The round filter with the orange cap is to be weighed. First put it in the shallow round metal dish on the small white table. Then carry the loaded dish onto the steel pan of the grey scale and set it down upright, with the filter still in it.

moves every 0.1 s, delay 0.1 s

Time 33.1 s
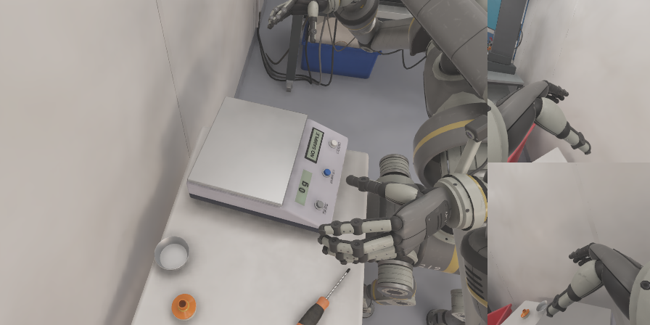C556 R533642434466535413408469523080t513490603i518589604m503590605r489590602l476588586e606698499 L533603301414535538548526584081t513510603i518411604m503411605r489410602l476412586e597660261

hold
Lm500501500
Li498500500m500516499r500509501l500502501
Li496500500m500537488r500536496l502520506
R500500500 L500500500i496500500m501547468r502553473l505545497
Li497500500m502534463r502543457l506551473
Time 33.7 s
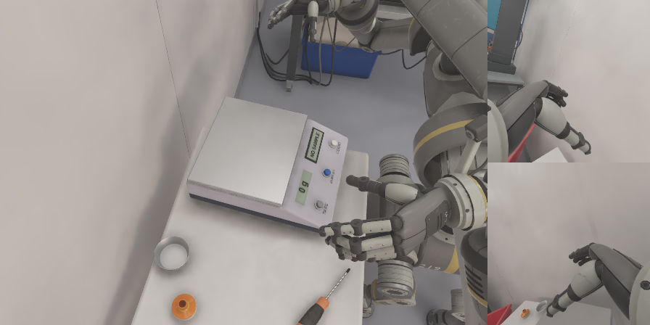C556 R533642434466535413408469523080t513490603i518589604m503590605r489590602l476588586e606698499 L533603301414535538548526584072t513510603i515411604m503439599r489435601l478425591e597660261

Lr502519463l503531461
Ll501510471
Lm500501495l501500489
Lm500500496r500500496l501500495
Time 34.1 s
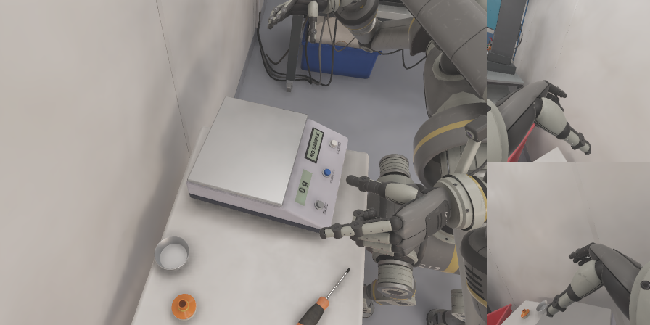C556 R533642434466535413408469523080t513490603i518589604m503590605r489590602l476588586e606698499 L533603301414535538548526584060t513511603i513411604m505463566r491467559l482468554e597660261

L496504500t500497501i500503501
L491511499501500498500t500493501i500507501
L483521499502500497500t500490501i500509501
L476530498502500496500t500494500
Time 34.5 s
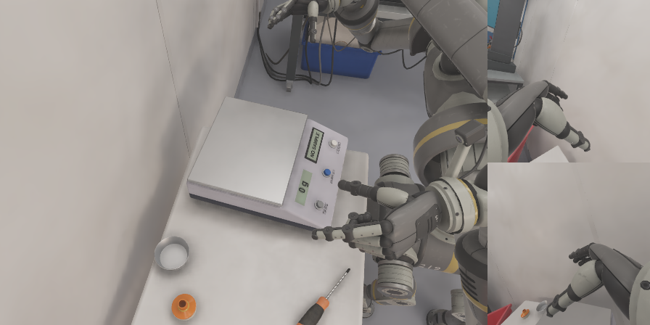C556 R533642434466535413408469523080t513490603i518589604m503590605r489590602l476588586e606698499 L531606301415536538548524584053t513506604i513417605m505463563r491467556l482468550e598661262

L471537498502500495500t500495500i500506500
L469541498502500494500t500499500i500502500
L469543498502500494500t500487501i500513501m500500499r500499498l500499499
L469544498502499494500t500498500i500501500m500500499r500499500l500499500e509506501
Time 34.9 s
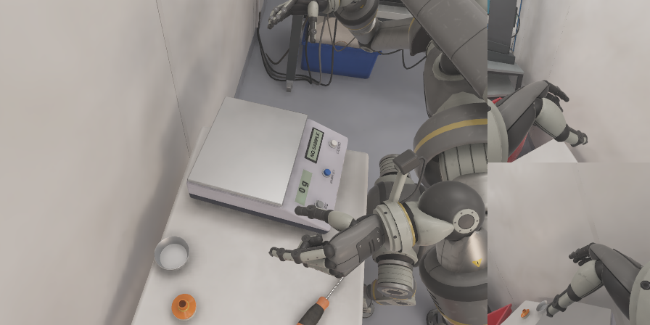C556 R533642434466535413408469523080t513490603i518589604m503590605r489590602l476588586e605698499 L518623301418542539550518585044t513500605i513423605m505463563r491467556l482468550e602667263

L470545498502499494500t500494500i500506500r500499500e508502500
L471545499501499494500t500503499i500495499m500500501r500500501e505499499
L473546499501499494500l500501500e502498499
L474546499500500494500e499496499
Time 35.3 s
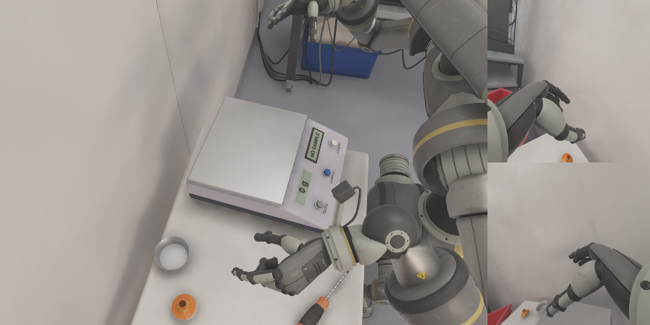C556 R533642434466535413408469523080t513490603i518589604m503590605r489590602l476588586e605698499 L505643300422549539550512586037t513495605i513427605m505463562r492466556l482467550e605668263

L474547499500500494500e495496499
L475548499500499495500e493493498
L477549499500499494500e490491498
L478548499499500494500e487490498
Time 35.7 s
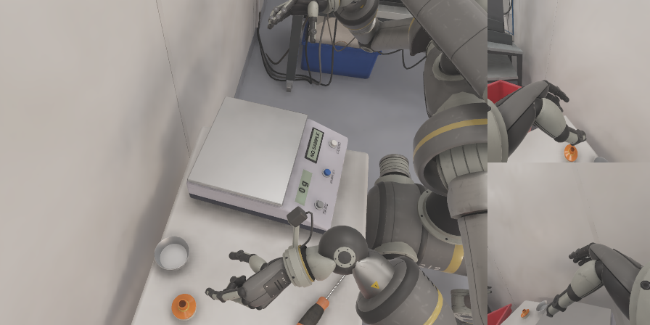C556 R533642434466535413408469523080t513490603i518589604m503590605r489590602l476588586e605698499 L494664300426555539551507586040t513497604i513424605m505463563r492466556l482468550e603666262

L479548499499500494500e483487498
L480551499499500494500e480483498
L481550499499500494500e476480499
L483549499499501494500e473475500
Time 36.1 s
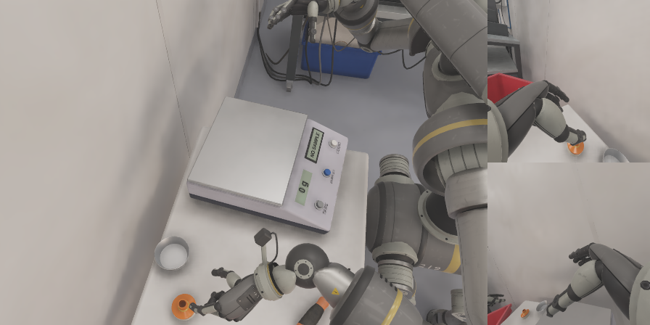C556 R533642434466535413408469523080t513490603i518589604m503590605r489590602l476588586e605698499 L485686300432562538551504586040t513497604i513424605m505463563r492466556l482468550e596660262

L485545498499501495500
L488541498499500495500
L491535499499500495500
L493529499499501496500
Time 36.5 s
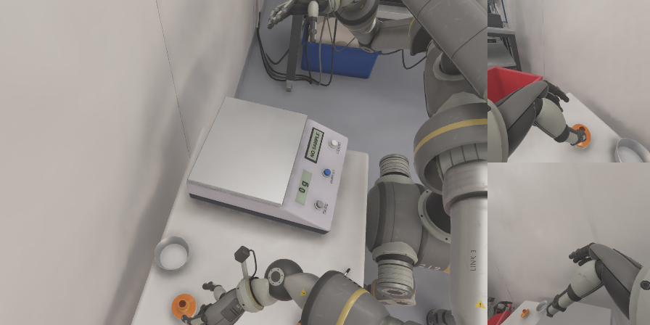C556 R533642434466535413408469523080t513490603i518589604m503590605r489590602l476588586e606698499 L479705299437568538552502585040t513497604i513424605m505463563r492466556l482468550e582647263

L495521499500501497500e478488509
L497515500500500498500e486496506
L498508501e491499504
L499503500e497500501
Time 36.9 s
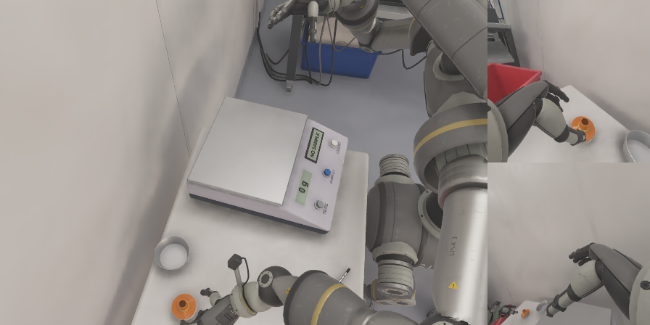C556 R533642434466535413408469523080t513490603i518589604m503590605r489590602l476588586e606698499 L478714299440570538553500585040t513497604i513424605m505463563r492466556l482468550e572640267

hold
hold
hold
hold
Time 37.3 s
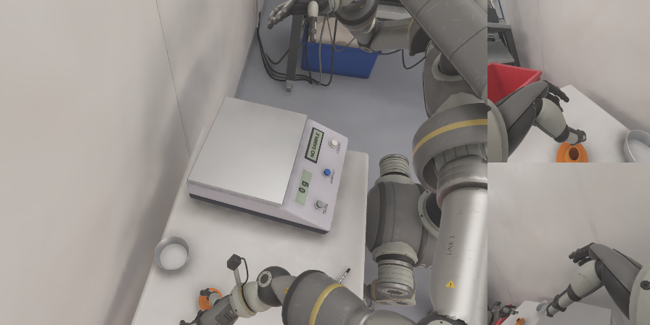C556 R533642434466535413408469523080t513490603i518589604m503590605r489590602l476588586e605698499 L477714299440570538553500585040t513497604i513424605m505463563r492466556l482468550e571640267

L497506503t500498500i500503500e492500504
L493512506t500494500i500506500e485501507
L491516507t500494500i500507500e482504509
L490517508t500495500i500506500e484509508
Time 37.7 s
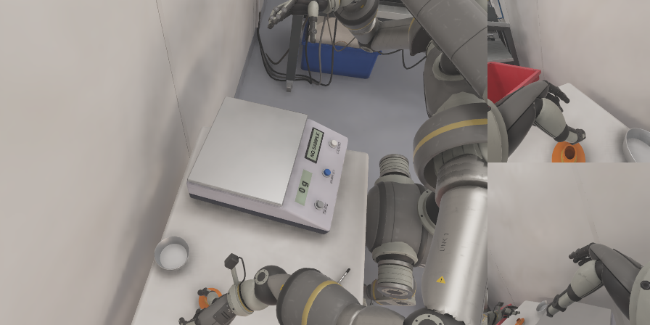C556 R533642434466535413408469523080t513490603i518589604m503590605r489590602l476588586e605698499 L476717301440571538553500585035t513493604i513429605m505463563r492466556l482468550e568640269

L491515507t500496500e487512507
L493514505500500499500t500490499i500511499m500500499r500500499l500500499e491512505
L494509504t500500501i500501500l501500500e494509504
L496506503t500501501e497507502
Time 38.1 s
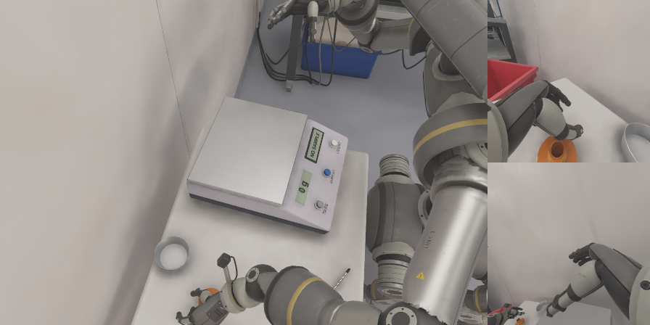C556 R533642434466535413408469523080t513490603i518589604m503590605r489590602l476588586e605698499 L472724303440571538553500585022t513485604i513438605m505463562r492466555l482468550e562645272

Le498503501
hold
L500500500
hold
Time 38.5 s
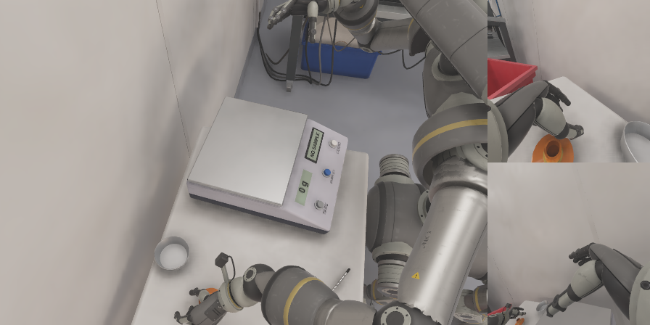C556 R532642434466535413408469523080t513490603i518589604m503590605r489590602l476588586e605698499 L471725304440571538553500585027t513488605i513434605m505463562r492466555l483468550e561646273

L500499500t500501499i500498500
L500491500t500505499i500494500
L502481500t500508500i500491501
L510472500t500507500i500493500
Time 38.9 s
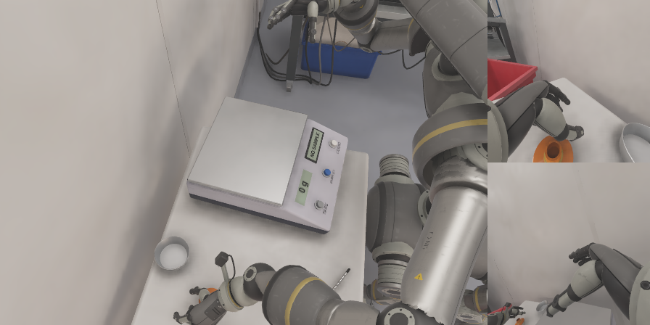C556 R532642434466535413408469523080t513490603i518589604m503590605r489590602l476588586e605698499 L471722304440571538553500585032t513491604i513430605m505463562r492466555l483468550e562646272

L520470499
L531481498499499500500t500502500
L537495498
L535501498500500499500
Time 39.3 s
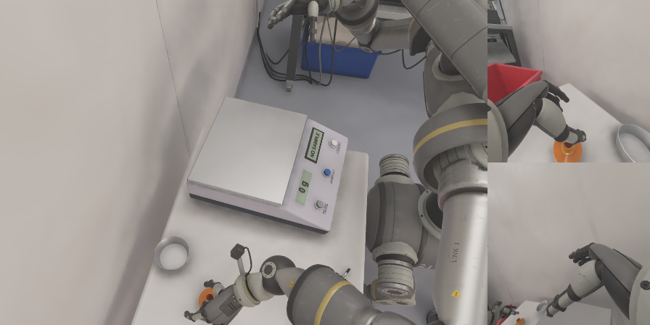C556 R533642434466535413408469523080t513490603i518589604m503590605r489590602l476588586e605698499 L482712303440571536552501585040t512497604i513425605m505463562r492466555l483468550e574645266

L529501498
L520501499
L513501499
hold
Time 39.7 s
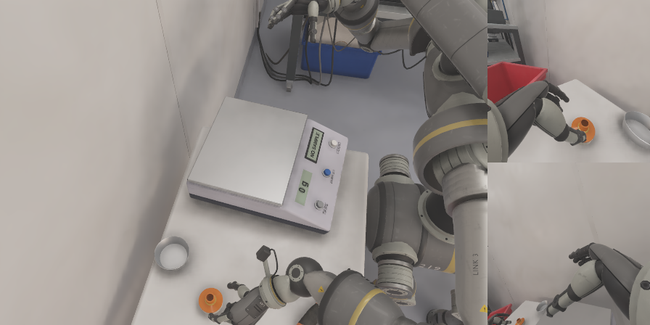C556 R533642434466535413408469523080t513490603i518589604m503590605r489590602l476588586e605698499 L493713302441572537552500585041t513497605i513425605m505463562r492466555l483468550e586649262

hold
hold
L500500500
L500501501t500499500i500503500
L495506503t500495500i500507500
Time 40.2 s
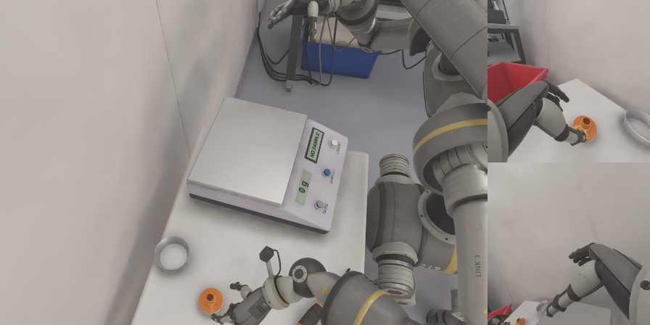C556 R533642434466535413408469523080t513490603i518589604m503590605r489590602l476588586e605698499 L494713302441572537552500585040t513497605i513425605m505463562r492466555l483468550e588650262

L490512505
L487517507i500506500
L486518508t500497500
L488518507t500497500
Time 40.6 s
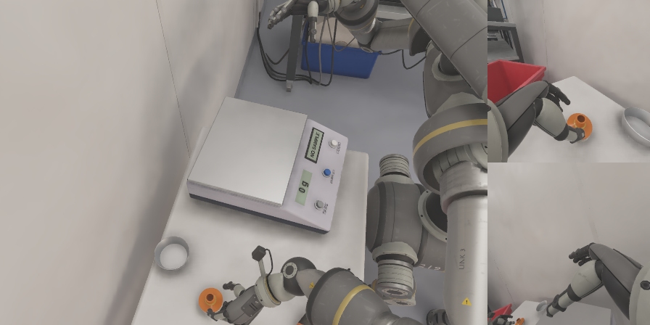C556 R533642434466535413408469523080t513490603i518589604m503590605r489590602l476588586e605698499 L489719305441572537552500585032t512492605i513432605m505463562r492466555l483468550e580648264

L490515505t500496500
L494511503i500504500
L496507503t501489499i501512499m500500498r500500499l500499499
Lt500499500i500501500m500500501r500500501l500499500
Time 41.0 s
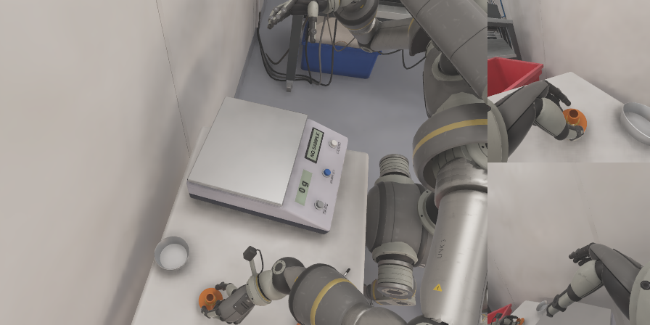C556 R533642434466535413408469523080t513490603i518589604m503590605r489590602l476588586e605698499 L486724307441572537552500585026t513488605i513436605m505463562r492466555l483468550e569646268

Li500495500m500500501r500500501
Ll500500501
L500500500
Lt500498500i499502500
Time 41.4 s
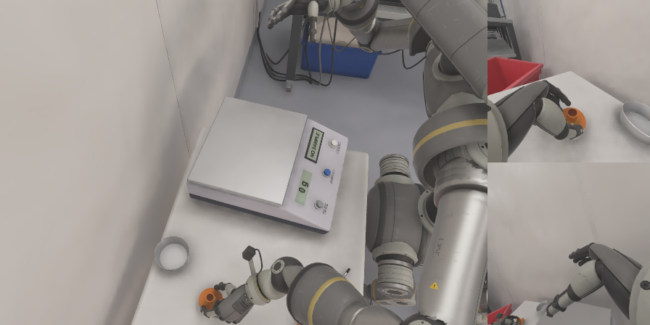C556 R533642434466535413408469523080t513490603i518589604m503590605r489590602l476588586e605698499 L485725307441572537552500585026t513488605i513434605m505463562r492466556l482467550e568646269

Lt500494500i499506500
Lt500491500i500509500
Lt500489500i500511500
Lt500499500i500502500
Lt501494499i501506499m500500499r500500499l500500499
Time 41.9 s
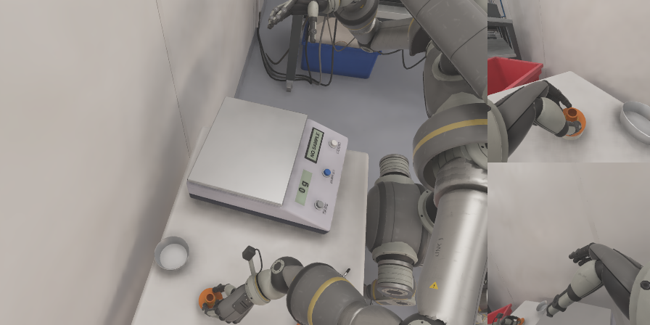C556 R533642434466535413408469523080t513490603i518589604m503590605r489590602l476588586e605698499 L485725307441572537552500585014t513479605i513442605m505463562r492466556l482467550e568646269

Lt500499500i500502500m500500501
Lt500496500i500503500m500500501l500501500
Lt500499500i500501500
Lt500493498i501507498m500500498r500500499l500500499
Lt501488496i502512496m500500497r500500497l501500498
Lt501487496i502512496
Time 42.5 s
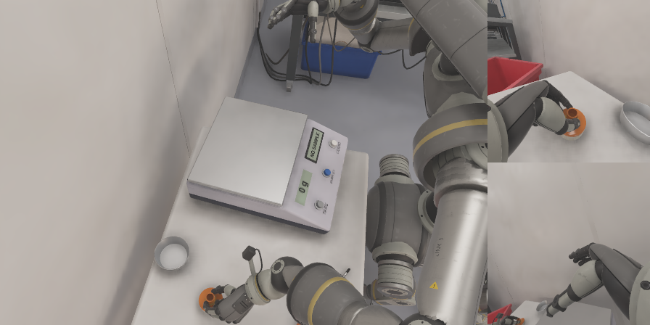C556 R533642434466535413408469523080t513490603i518589604m503590605r489590602l476588586e605698499 L485725307441572537552500585009t513476604i513445605m505463562r492466555l482468550e568646269

Lt501486496i502513496m500500497l501499498
Lt501487496r500500498l501500498
L500499500m500500497r500500498l500500498
L500492500500499500500r500500498l500500498
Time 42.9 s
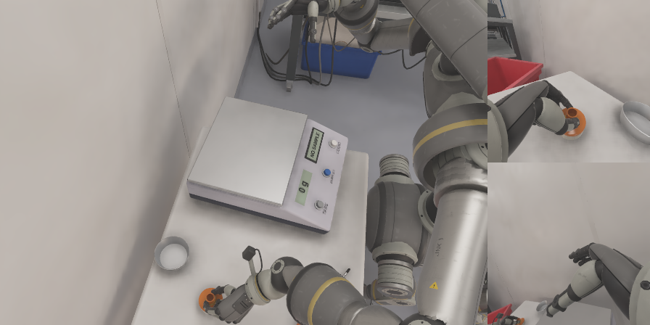C556 R533642434466535413408469523080t513490603i518589604m503590605r489590602l476588586e605698499 L485725307441572537552500585007t513475604i513446605m505463559r492466552l483467547e568646269

L499484500500498500500
L498473502500497500500m500500497r500500498l500499498
L496468506500496500500
L485473518500495500500e484493508
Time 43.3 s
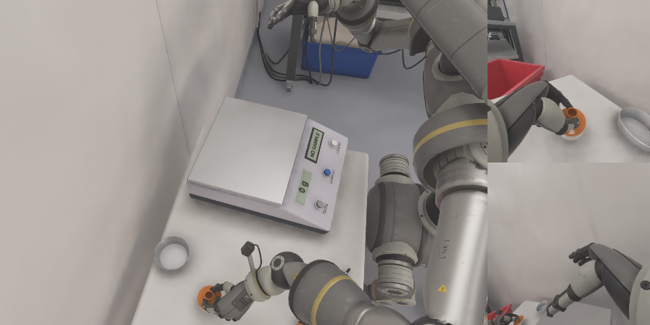C556 R533642434466535413408469523080t513490603i518589604m503590605r489590602l476588586e605698499 L485718307440572535550500587007t513475604i513446605m505463556r492466550l482467545e571645267

L473483530500494500500t502487496m500499498r500499499l500499499e459490522
L467494537500493500500
L466498538500493500500
L469499535499494500500
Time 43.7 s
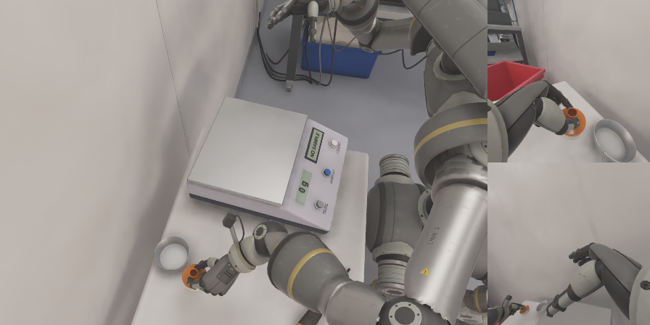C556 R533642434466535413408469523080t513490603i518589604m503590605r489590602l476588586e606698499 L475710318437572530542500591008t513475604i513446605m505462553r492466548l482465543e557641275

L473500530500496500500r500499499e466503532
L479504524500497500500e477509523
L484507518e483510518
L490508511e490509511
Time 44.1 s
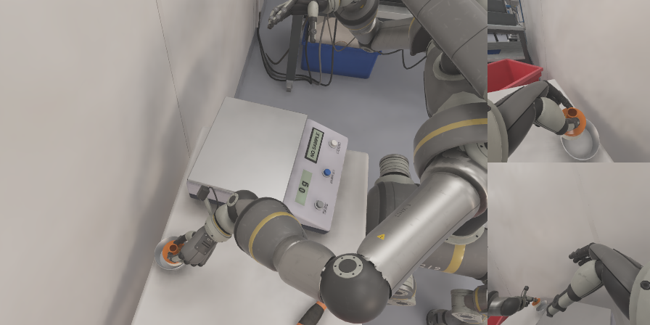C556 R533642434466535413408469523080t513490603i518589604m503590605r489590602l476588586e606698499 L464711332435572525536500593008t513475604i513446605m505462553r492465547l482465543e542642289

L496508504e496508505
L499505500e500505501
hold
hold
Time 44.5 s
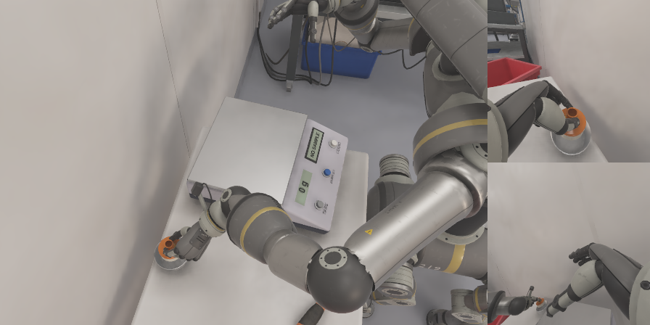C556 R533642434466535413408469523080t513490603i518589604m503590605r489590602l476588586e605698499 L461714335435572525536500593008t513475604i513446605m505462553r492465547l482465543e540645292

hold
L500506500
L499512500e499511501
L499515501e500516501
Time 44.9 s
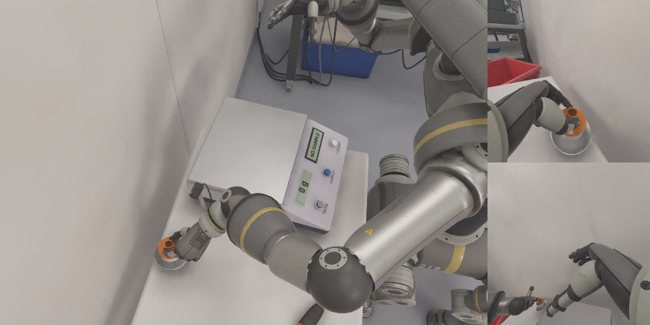C556 R533642434466535413408469523080t513490603i518589604m503590605r489590602l476588586e606698499 L461715335435572525536500593008t513475604i513446605m505462553r492465547l482465543e539645293

L499515500e500515501
L500512500e500512501
L500511500e500510501
L500509500e501507501
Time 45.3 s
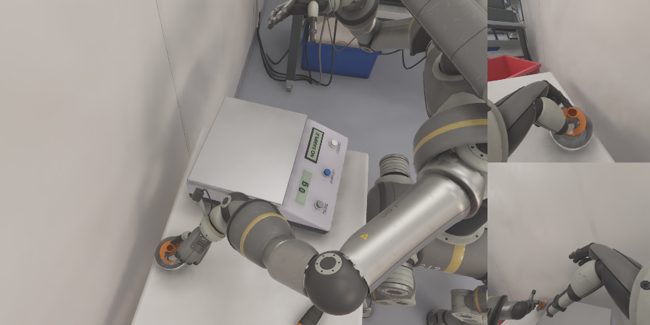C556 R533642434466535413408469523080t513490603i518589604m503590605r489590602l476588586e605698499 L461721335435572525536500593008t513475604i513446605m505462553r492465547l482465543e539652293

L500506500e500505501
hold
L500502500
hold
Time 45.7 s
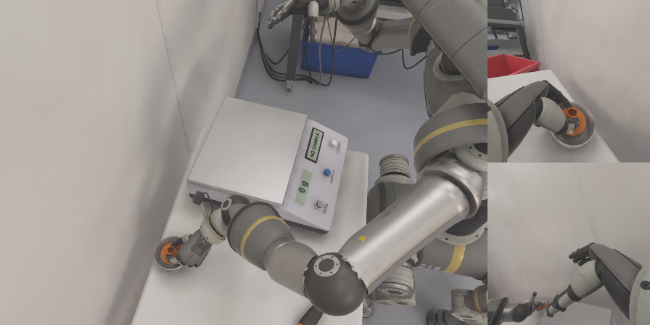C556 R533642434466535413408469523080t513490603i518589604m503590605r489590602l476588586e605698499 L461724335435572525536500593008t513475604i513446605m505462553r492465547l482465543e539654293

hold
Lt501490497i501510497r500499500
Lt500497499i500504499
Lt500501500i500499500r500501500
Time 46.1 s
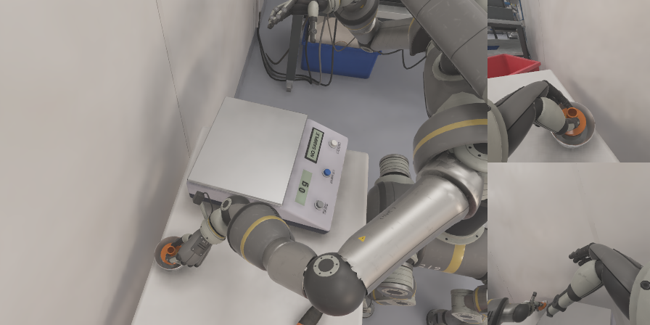C556 R533642434466535413408469523080t513490603i518589604m503590605r489590602l476588586e605698499 L461724335435572525536500593008t513475604i513446605m505462553r492465547l482465543e539654293

Lr500501500
Li500499500
Lt500501500i500499500
Lt500503500i500497500
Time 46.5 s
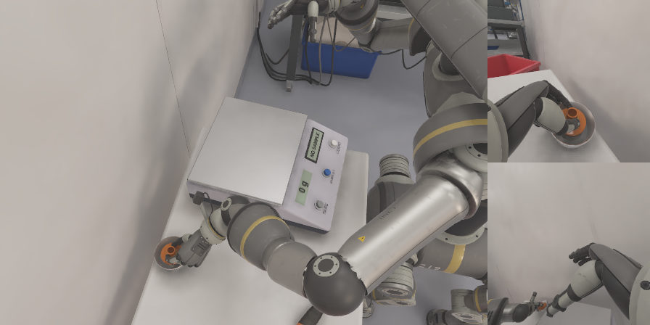C556 R533642434466535413408469523080t513490603i518589604m503590605r489590602l476588586e605698499 L461724335435572525536500593010t513476604i513444605m505462553r492465547l482465543e539654293

Lt500507500i500494500m500501503r500500502l500500501
Lm500500505r500500503l501502502
Lm500500505r500501503l500501504
L500499500m500500505r500501505l500501503
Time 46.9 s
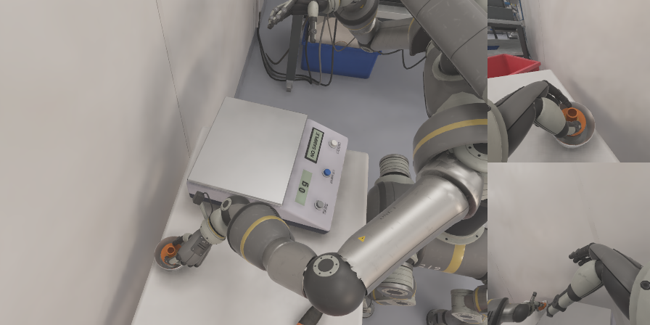C556 R533642434466535413408469523080t513490603i518589604m503590605r489590602l476588586e605698499 L461724335435572525536500593018t513482604i513439605m505463556r492465549l482466544e539654293

L500494500m500501504
L500488500500500499500m500501504r499500504l500500501
L500484500500500498500l500500501
L500484500499500498500l500500501
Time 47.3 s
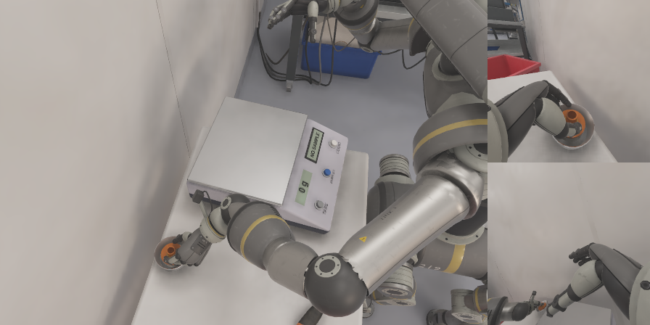C556 R533642434466535413408469523080t513490603i518589604m503590605r489590602l476588586e605698499 L461721335435572525536500593020t513483604i513438605m505464561r492466554l482467547e540652293

L499488500l500500501
L500492500500500499500l500500501
L500496500500500499500l500500501
hold
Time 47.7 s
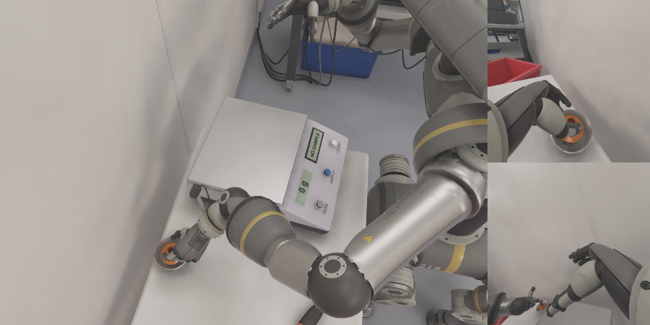C556 R533642434466535413408469523080t513490603i518589604m503590605r489590602l476588586e605698499 L461716335437574524536500593020t513483604i513438605m505464562r491466555l482467549e540650292

Ll501500501
hold
Lt500501500i500499500
Lt500506501i500492500m500499504r500500501
Lt500521500i501476497m499489520r500499513l500501506
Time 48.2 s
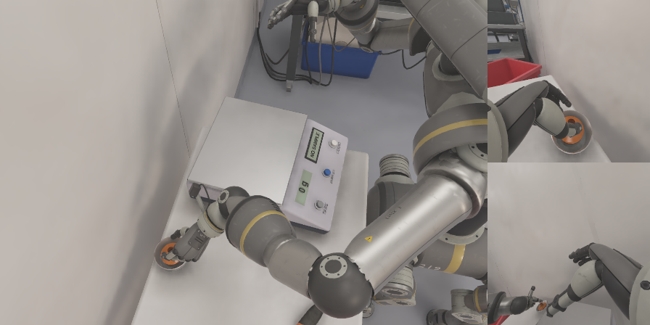C556 R533642434466535413408469523080t513490603i518589604m503590605r489590602l476588586e605698499 L461716335437574524536500593021t513484604i513437605m505464563r491466556l482467550e540649292

Lt500536494i503462490m498461534r498479536l499495524
Lt499538486i504464487m498434524r497443537l495468537
Lt498527485i503478489m499437506r497431519l492433518
Lt500514489i502489492r500445496l493437498
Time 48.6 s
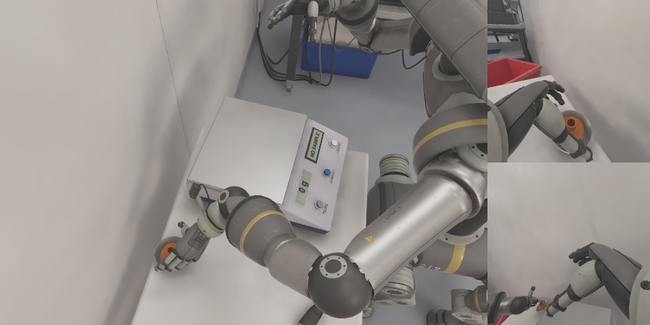C556 R533642434466535413408469523080t513490603i518589604m503590605r489590602l476588586e605698499 L461716335437574524536500593081t512521598i516397595m503414599r489430598l480450585e540649292

Ll496463485
Li501498498r501489494l500489490
Lt501498502i500501502m500502502r501501502l502500500
L497505502t500496504i500505504m500505504r500504504
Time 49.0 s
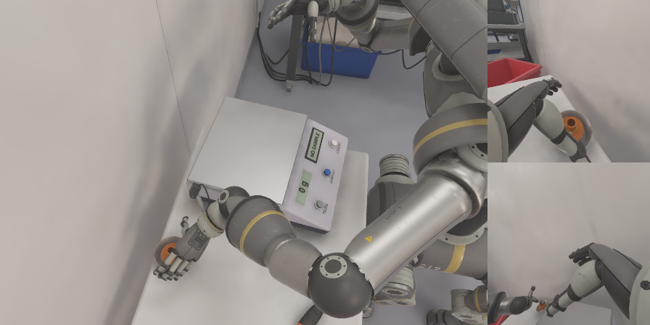C556 R533642434466535413408469523080t513490603i518589604m503590605r489590602l476588586e605698499 L461716335437574524536500593081t512531589i518390590m503390591r489390588l474399575e540649292

L494512503t500496504i500505504m500505504r500505504
L493518503t500496503i500506504m500505504r500504503
L494519502t500497502i500504503
L496517502
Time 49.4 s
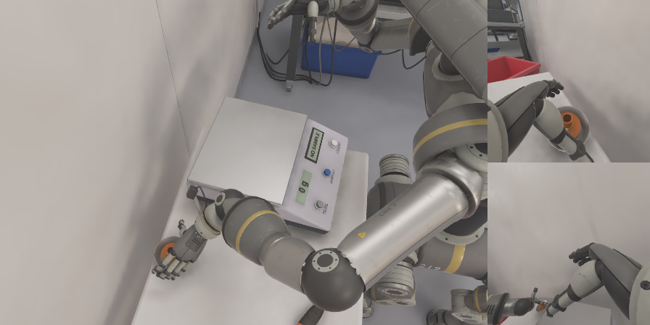C556 R533642434466535413408469523080t513490603i518589604m503590605r489590602l476588586e605698499 L458721336437574524536500593081t513526594i517396595m503396596r489396593l476400576e538651294

L498514501i500499500
L500511500t500495503i500503502m500503501
L500508499t500499501i500500501m500501500
Lt500496502i500503502m500502501
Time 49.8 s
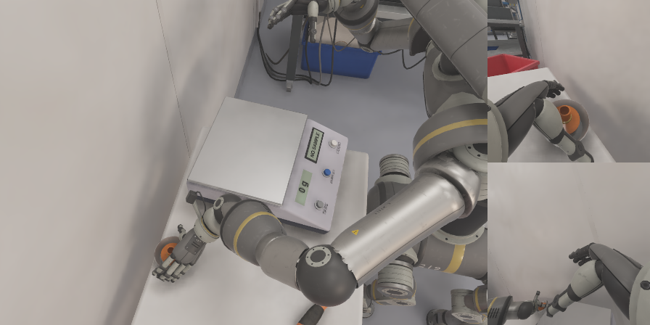C556 R533642434466535413408469523080t513490603i518589604m503590605r489590602l476588586e605698499 L457727336437574524536500593081t512523596i517399597m503398598r490397594l476400576e537655297

Lt500501499i500499499m500499499
L500500500m500499500
hold
Lt494501500m500503504r499503503
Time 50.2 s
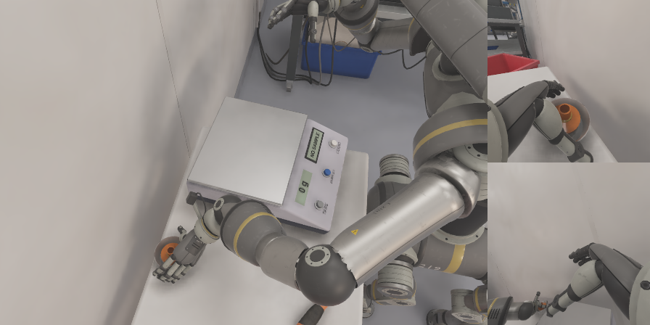C556 R533642434466535413408469523080t513490603i518589604m503590605r489590602l476588586e605698499 L457728336437574524536500593081t512522596i517398596m503398597r490397594l476400576e537655297

Lt494494503m500508503r499510504
Lt495488506m500510503r499510504
Lt494488505m500510502r499510504
Lt496484505m500509502r500510503
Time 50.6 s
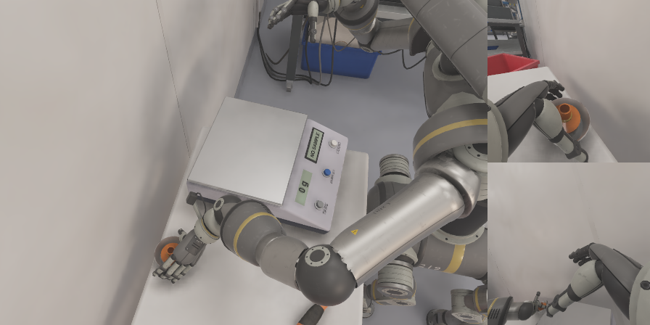C556 R533642434466535413408469523080t513490603i518589604m503590605r489590602l476588586e605698499 L457728336437574524536500593081t506515600i517398596m503406601r488406598l476400576e537655297

Lt495485503m500508502r500510502
Lm500508502r500510502
Lt497493500m500508501r500510501
Lt496497500m500509501r501510501
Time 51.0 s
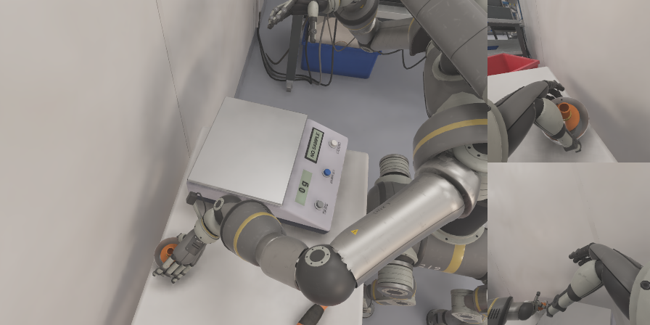C556 R533642434466535413408469523080t513490603i518589604m503590605r489590602l476588586e605698499 L457728336437574524536500593081t500504603i517398596m503413603r488416601l476400576e537655297

Lt497497500r501510501
Lt501493502r501510501
Lt505489504r501510500
Lt506486504m500504500r501510500
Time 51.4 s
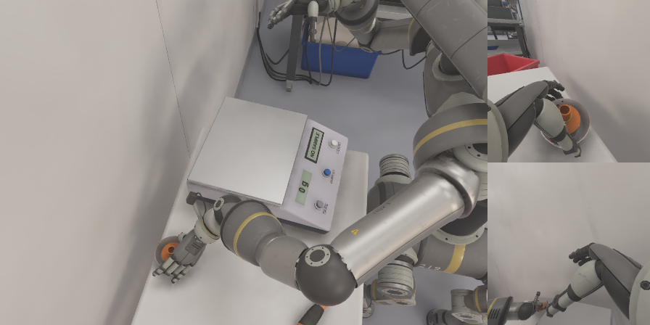C556 R533642434466535413408469523080t513490603i518589604m503590605r489590602l476588586e605698499 L457728336437574524536500593081t499508602i517398596m503417604r489420602l476400576e537655297

L500499500
L500492500500502500500
L500484501500504500500
L503474503500506500500
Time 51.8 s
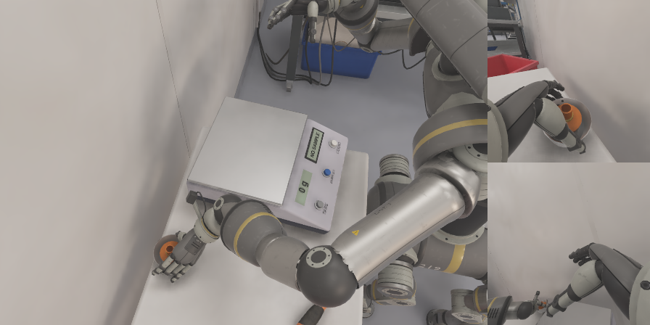C556 R533642434466535413408469523080t513490603i518589604m503590605r489590602l476588586e605698499 L457725336438574525537500593081t506507603i517398596m503417604r489421602l476400576e537654297

L506466507500508500500
L512462515500510500500
L517460523500512500500
L520460527500513500500
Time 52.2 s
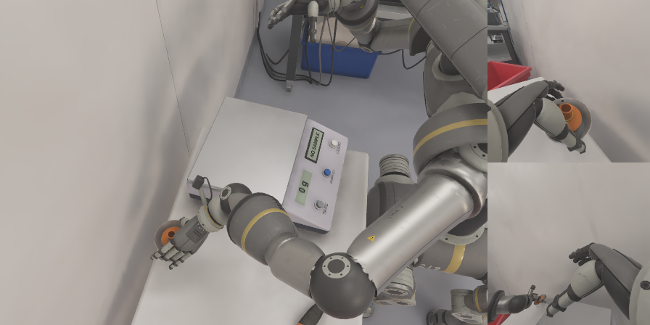C556 R533642434466535413408469523080t513490603i518589604m503590605r489590602l476588586e605698499 L462711341441574533549500587081t506507603i517398596m503417604r489421602l476400576e541647291

L522462529500512500500e509487490
L524467532500512500500
L526472535500513500500
L528478537500513500500
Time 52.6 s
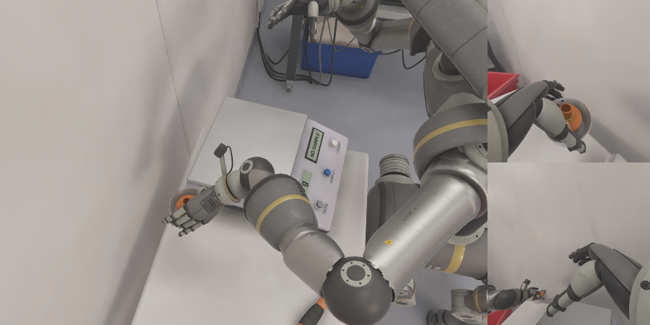C556 R533642434466535413408469523080t513490603i518589604m503590605r489590602l476588586e605698499 L472695355448574543564500576081t506507603i517398596m503417604r489421602l476400576e544641287

L530485540500513500500
L531493541500512500500
L531497542501512500500
L531499542501513499500e488501515
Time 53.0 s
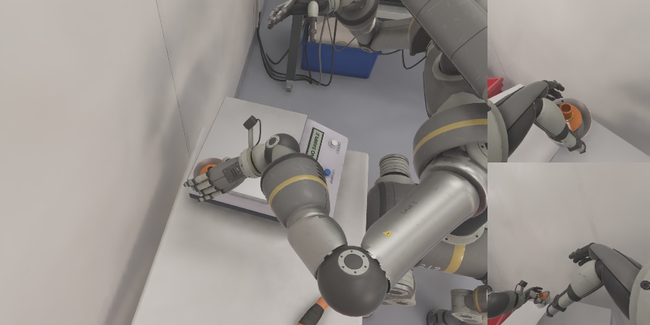C556 R533642434466535413408469523080t513490603i518589604m503590605r489590602l476588586e605698499 L486690372457574552578501563081t506507603i517398596m503417604r489421602l476400576e542638290

L531500542500513499500
L531500541500512500500
L530501540500512500500
L527503536500510500500
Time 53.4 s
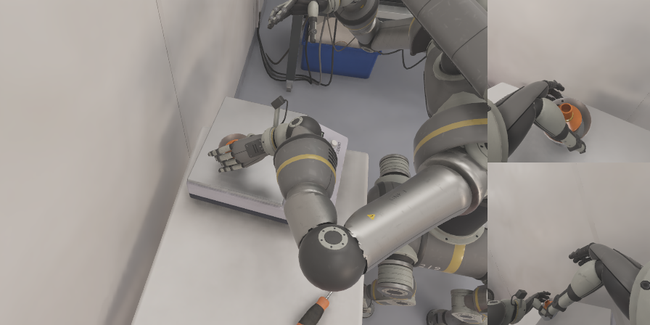C556 R533642434466535413408469523080t513490603i518589604m503590605r489590602l476588586e606698499 L500689390468574559588500548081t506507603i517398596m503417604r489421602l476400576e536637298

L523505531500508500500
L516511522
L510516514
L505516507
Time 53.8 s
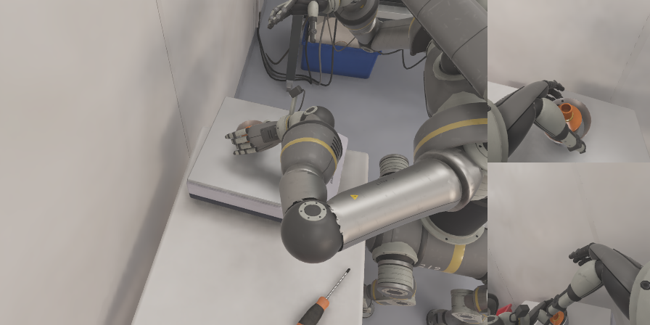C556 R533642434466535413408469523080t513490603i518589604m503590605r489590602l476588586e606698499 L509693402474574562592500539081t506507603i517398596m503417604r489421602l476400576e530639309

L502512502
L500506499
hold
L500500500
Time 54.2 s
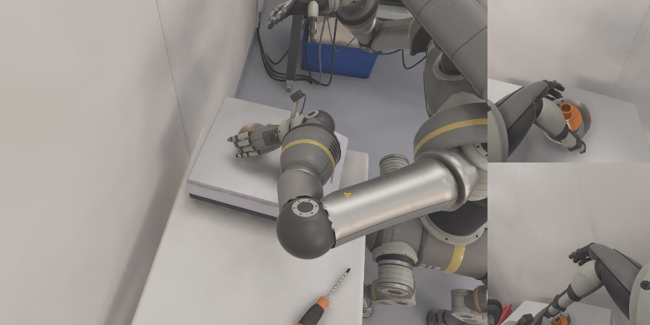C556 R533642434466535413408469523080t513490603i518589604m503590605r489590602l476588586e606698499 L510697403474574562592500539081t506507603i517398596m503417604r489421602l476400576e529642312

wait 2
L500503500
L500505500
L500506500
L500505500
L500504500
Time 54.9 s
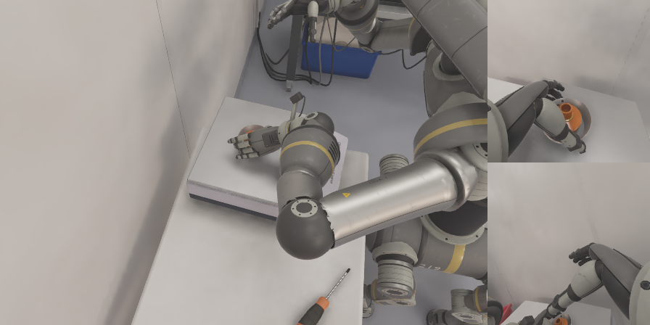C556 R533642434466535413408469523080t513490603i518589604m503590605r489590602l476588586e606698499 L510699403474574562592500539081t506507603i517398596m503417604r489421602l476400576e529643312

hold
hold
Lt499490502m500504500r501508500
Lt499496501m500501500r500503500
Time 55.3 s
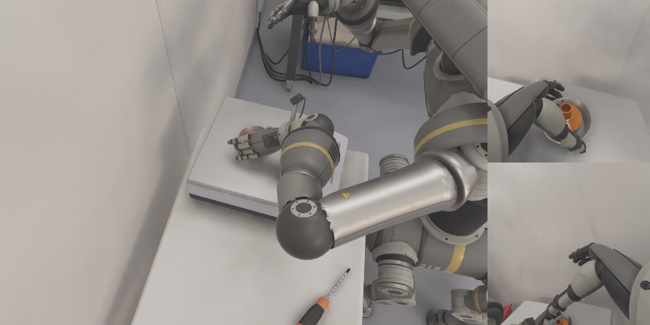C556 R533642434466535413408469523080t513490603i518589604m503590605r489590602l476588586e606698499 L510700403473574562592500539081t506507603i517398596m503417604r489421602l476400576e529644312

Lt500500499m500499500r499500500
Lt500500499i500499499r500499500l500499499
Lt500500499i500498499m500499500
Lt500501499i500498498m500499500r500499500l499498498
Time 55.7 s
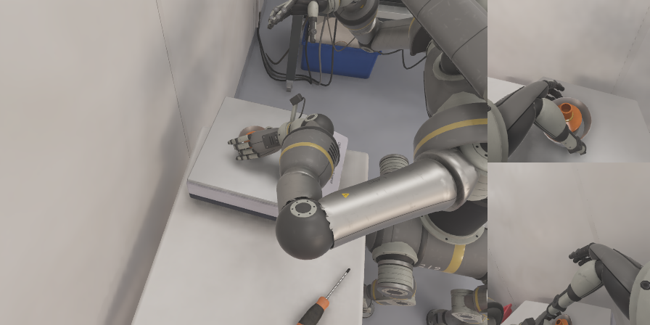C556 R533642434466535413408469523080t513490603i518589604m503590605r489590602l476588586e606698499 L510700403474574562592500539081t506508602i517398596m503416604r489420602l476400576e528644312

Lt500503499i500497497m500497500r500497500l499497497
L500499500t501508497i500494495m500493500r500493500l498495495
L500494499t503512495m500488497r500487498l499496495
L501486498t504511495m500487494r500486496
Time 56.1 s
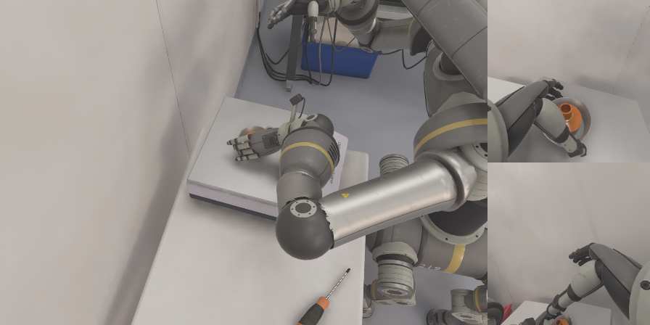C556 R533642434466535413408469523080t513490603i518589604m503590605r489590602l476588586e606698499 L510700403474574562592500539081t507512601i518394592m503412604r489416602l475397573e528644312

L502478496t506507497m500489494r500488494
L503472494t506504498r500490494
L504467492l500501501
L504466490t498500499i500501501l501502502
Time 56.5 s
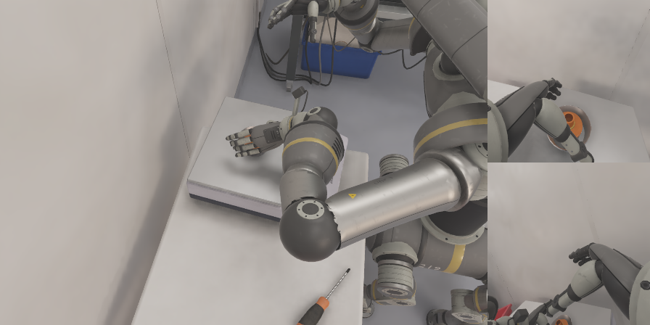C556 R533642434466535413408469523080t513490603i518589604m503590605r489590602l476588586e606698499 L511691401474574562592500539081t513523597i518390590m503398598r489400596l474394569e530638309

L504470490t498500499l501502503
L504475492i500502502e508489487
L503482494i500503502l501502502
L501489496i500503502l501502503
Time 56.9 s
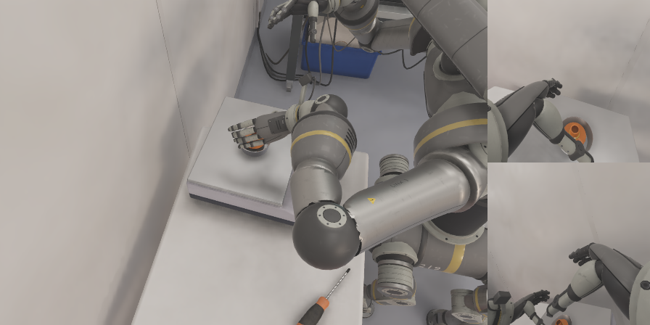C556 R533642434466535413408469523080t513490603i518589604m503590605r489590602l476588586e606698499 L513678397474574562592500539081t512524595i518391591m503397597r489397594l475396572e534631303

L501494498i500503502l501502502
Li500503502l501502502
Li500503502l501502502
Li500503502
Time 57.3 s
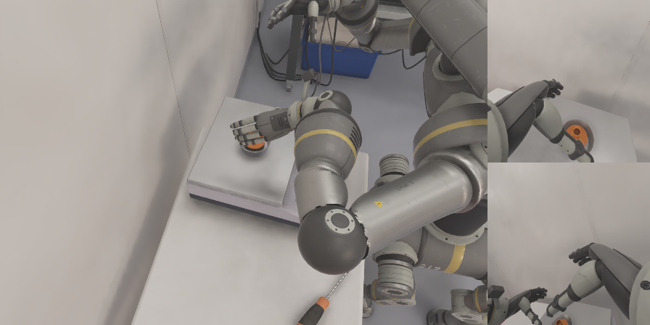C556 R533642434466535413408469523080t513490603i518589604m503590605r489590602l476588586e605698499 L513675396474574562592500539081t513524595i517396594m503397597r489397594l476400575e535629301

Li500502502
hold
hold
hold
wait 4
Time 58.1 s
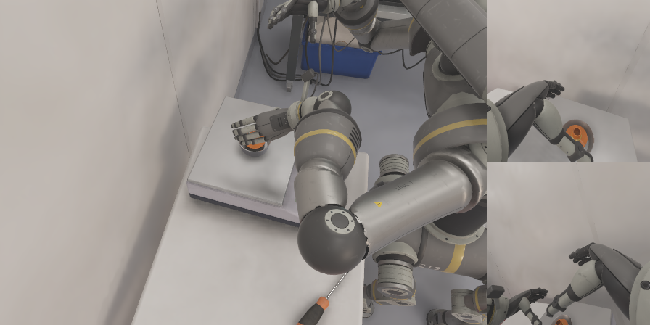C556 R533642434466535413408469523080t513490603i518589604m503590605r489590602l476588586e605698499 L513675396474574562592500539081t512523596i517398596m503397597r489397594l476400576e535629301

hold
hold
hold
hold
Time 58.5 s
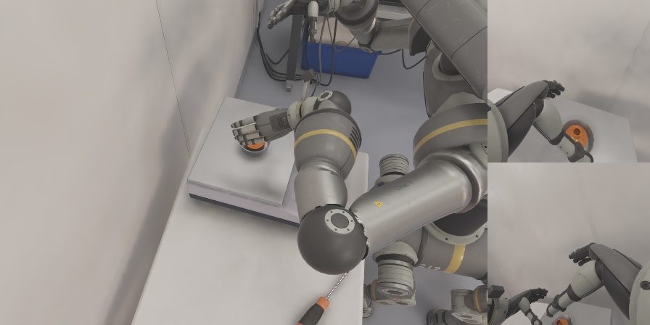C556 R533642434466535413408469523080t513490603i518589604m503590605r489590602l476588586e605698499 L513675396474574562592500539081t512523596i517398596m503397597r489397594l476400576e535629301

hold
hold
hold
hold
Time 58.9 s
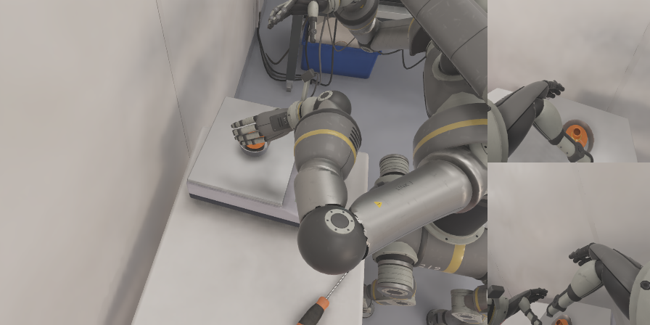C556 R533642434466535413408469523080t513490603i518589604m503590605r489590602l476588586e605698499 L513675396474574562592500539081t512523596i517398596m503397597r489397594l476400576e535629301

done
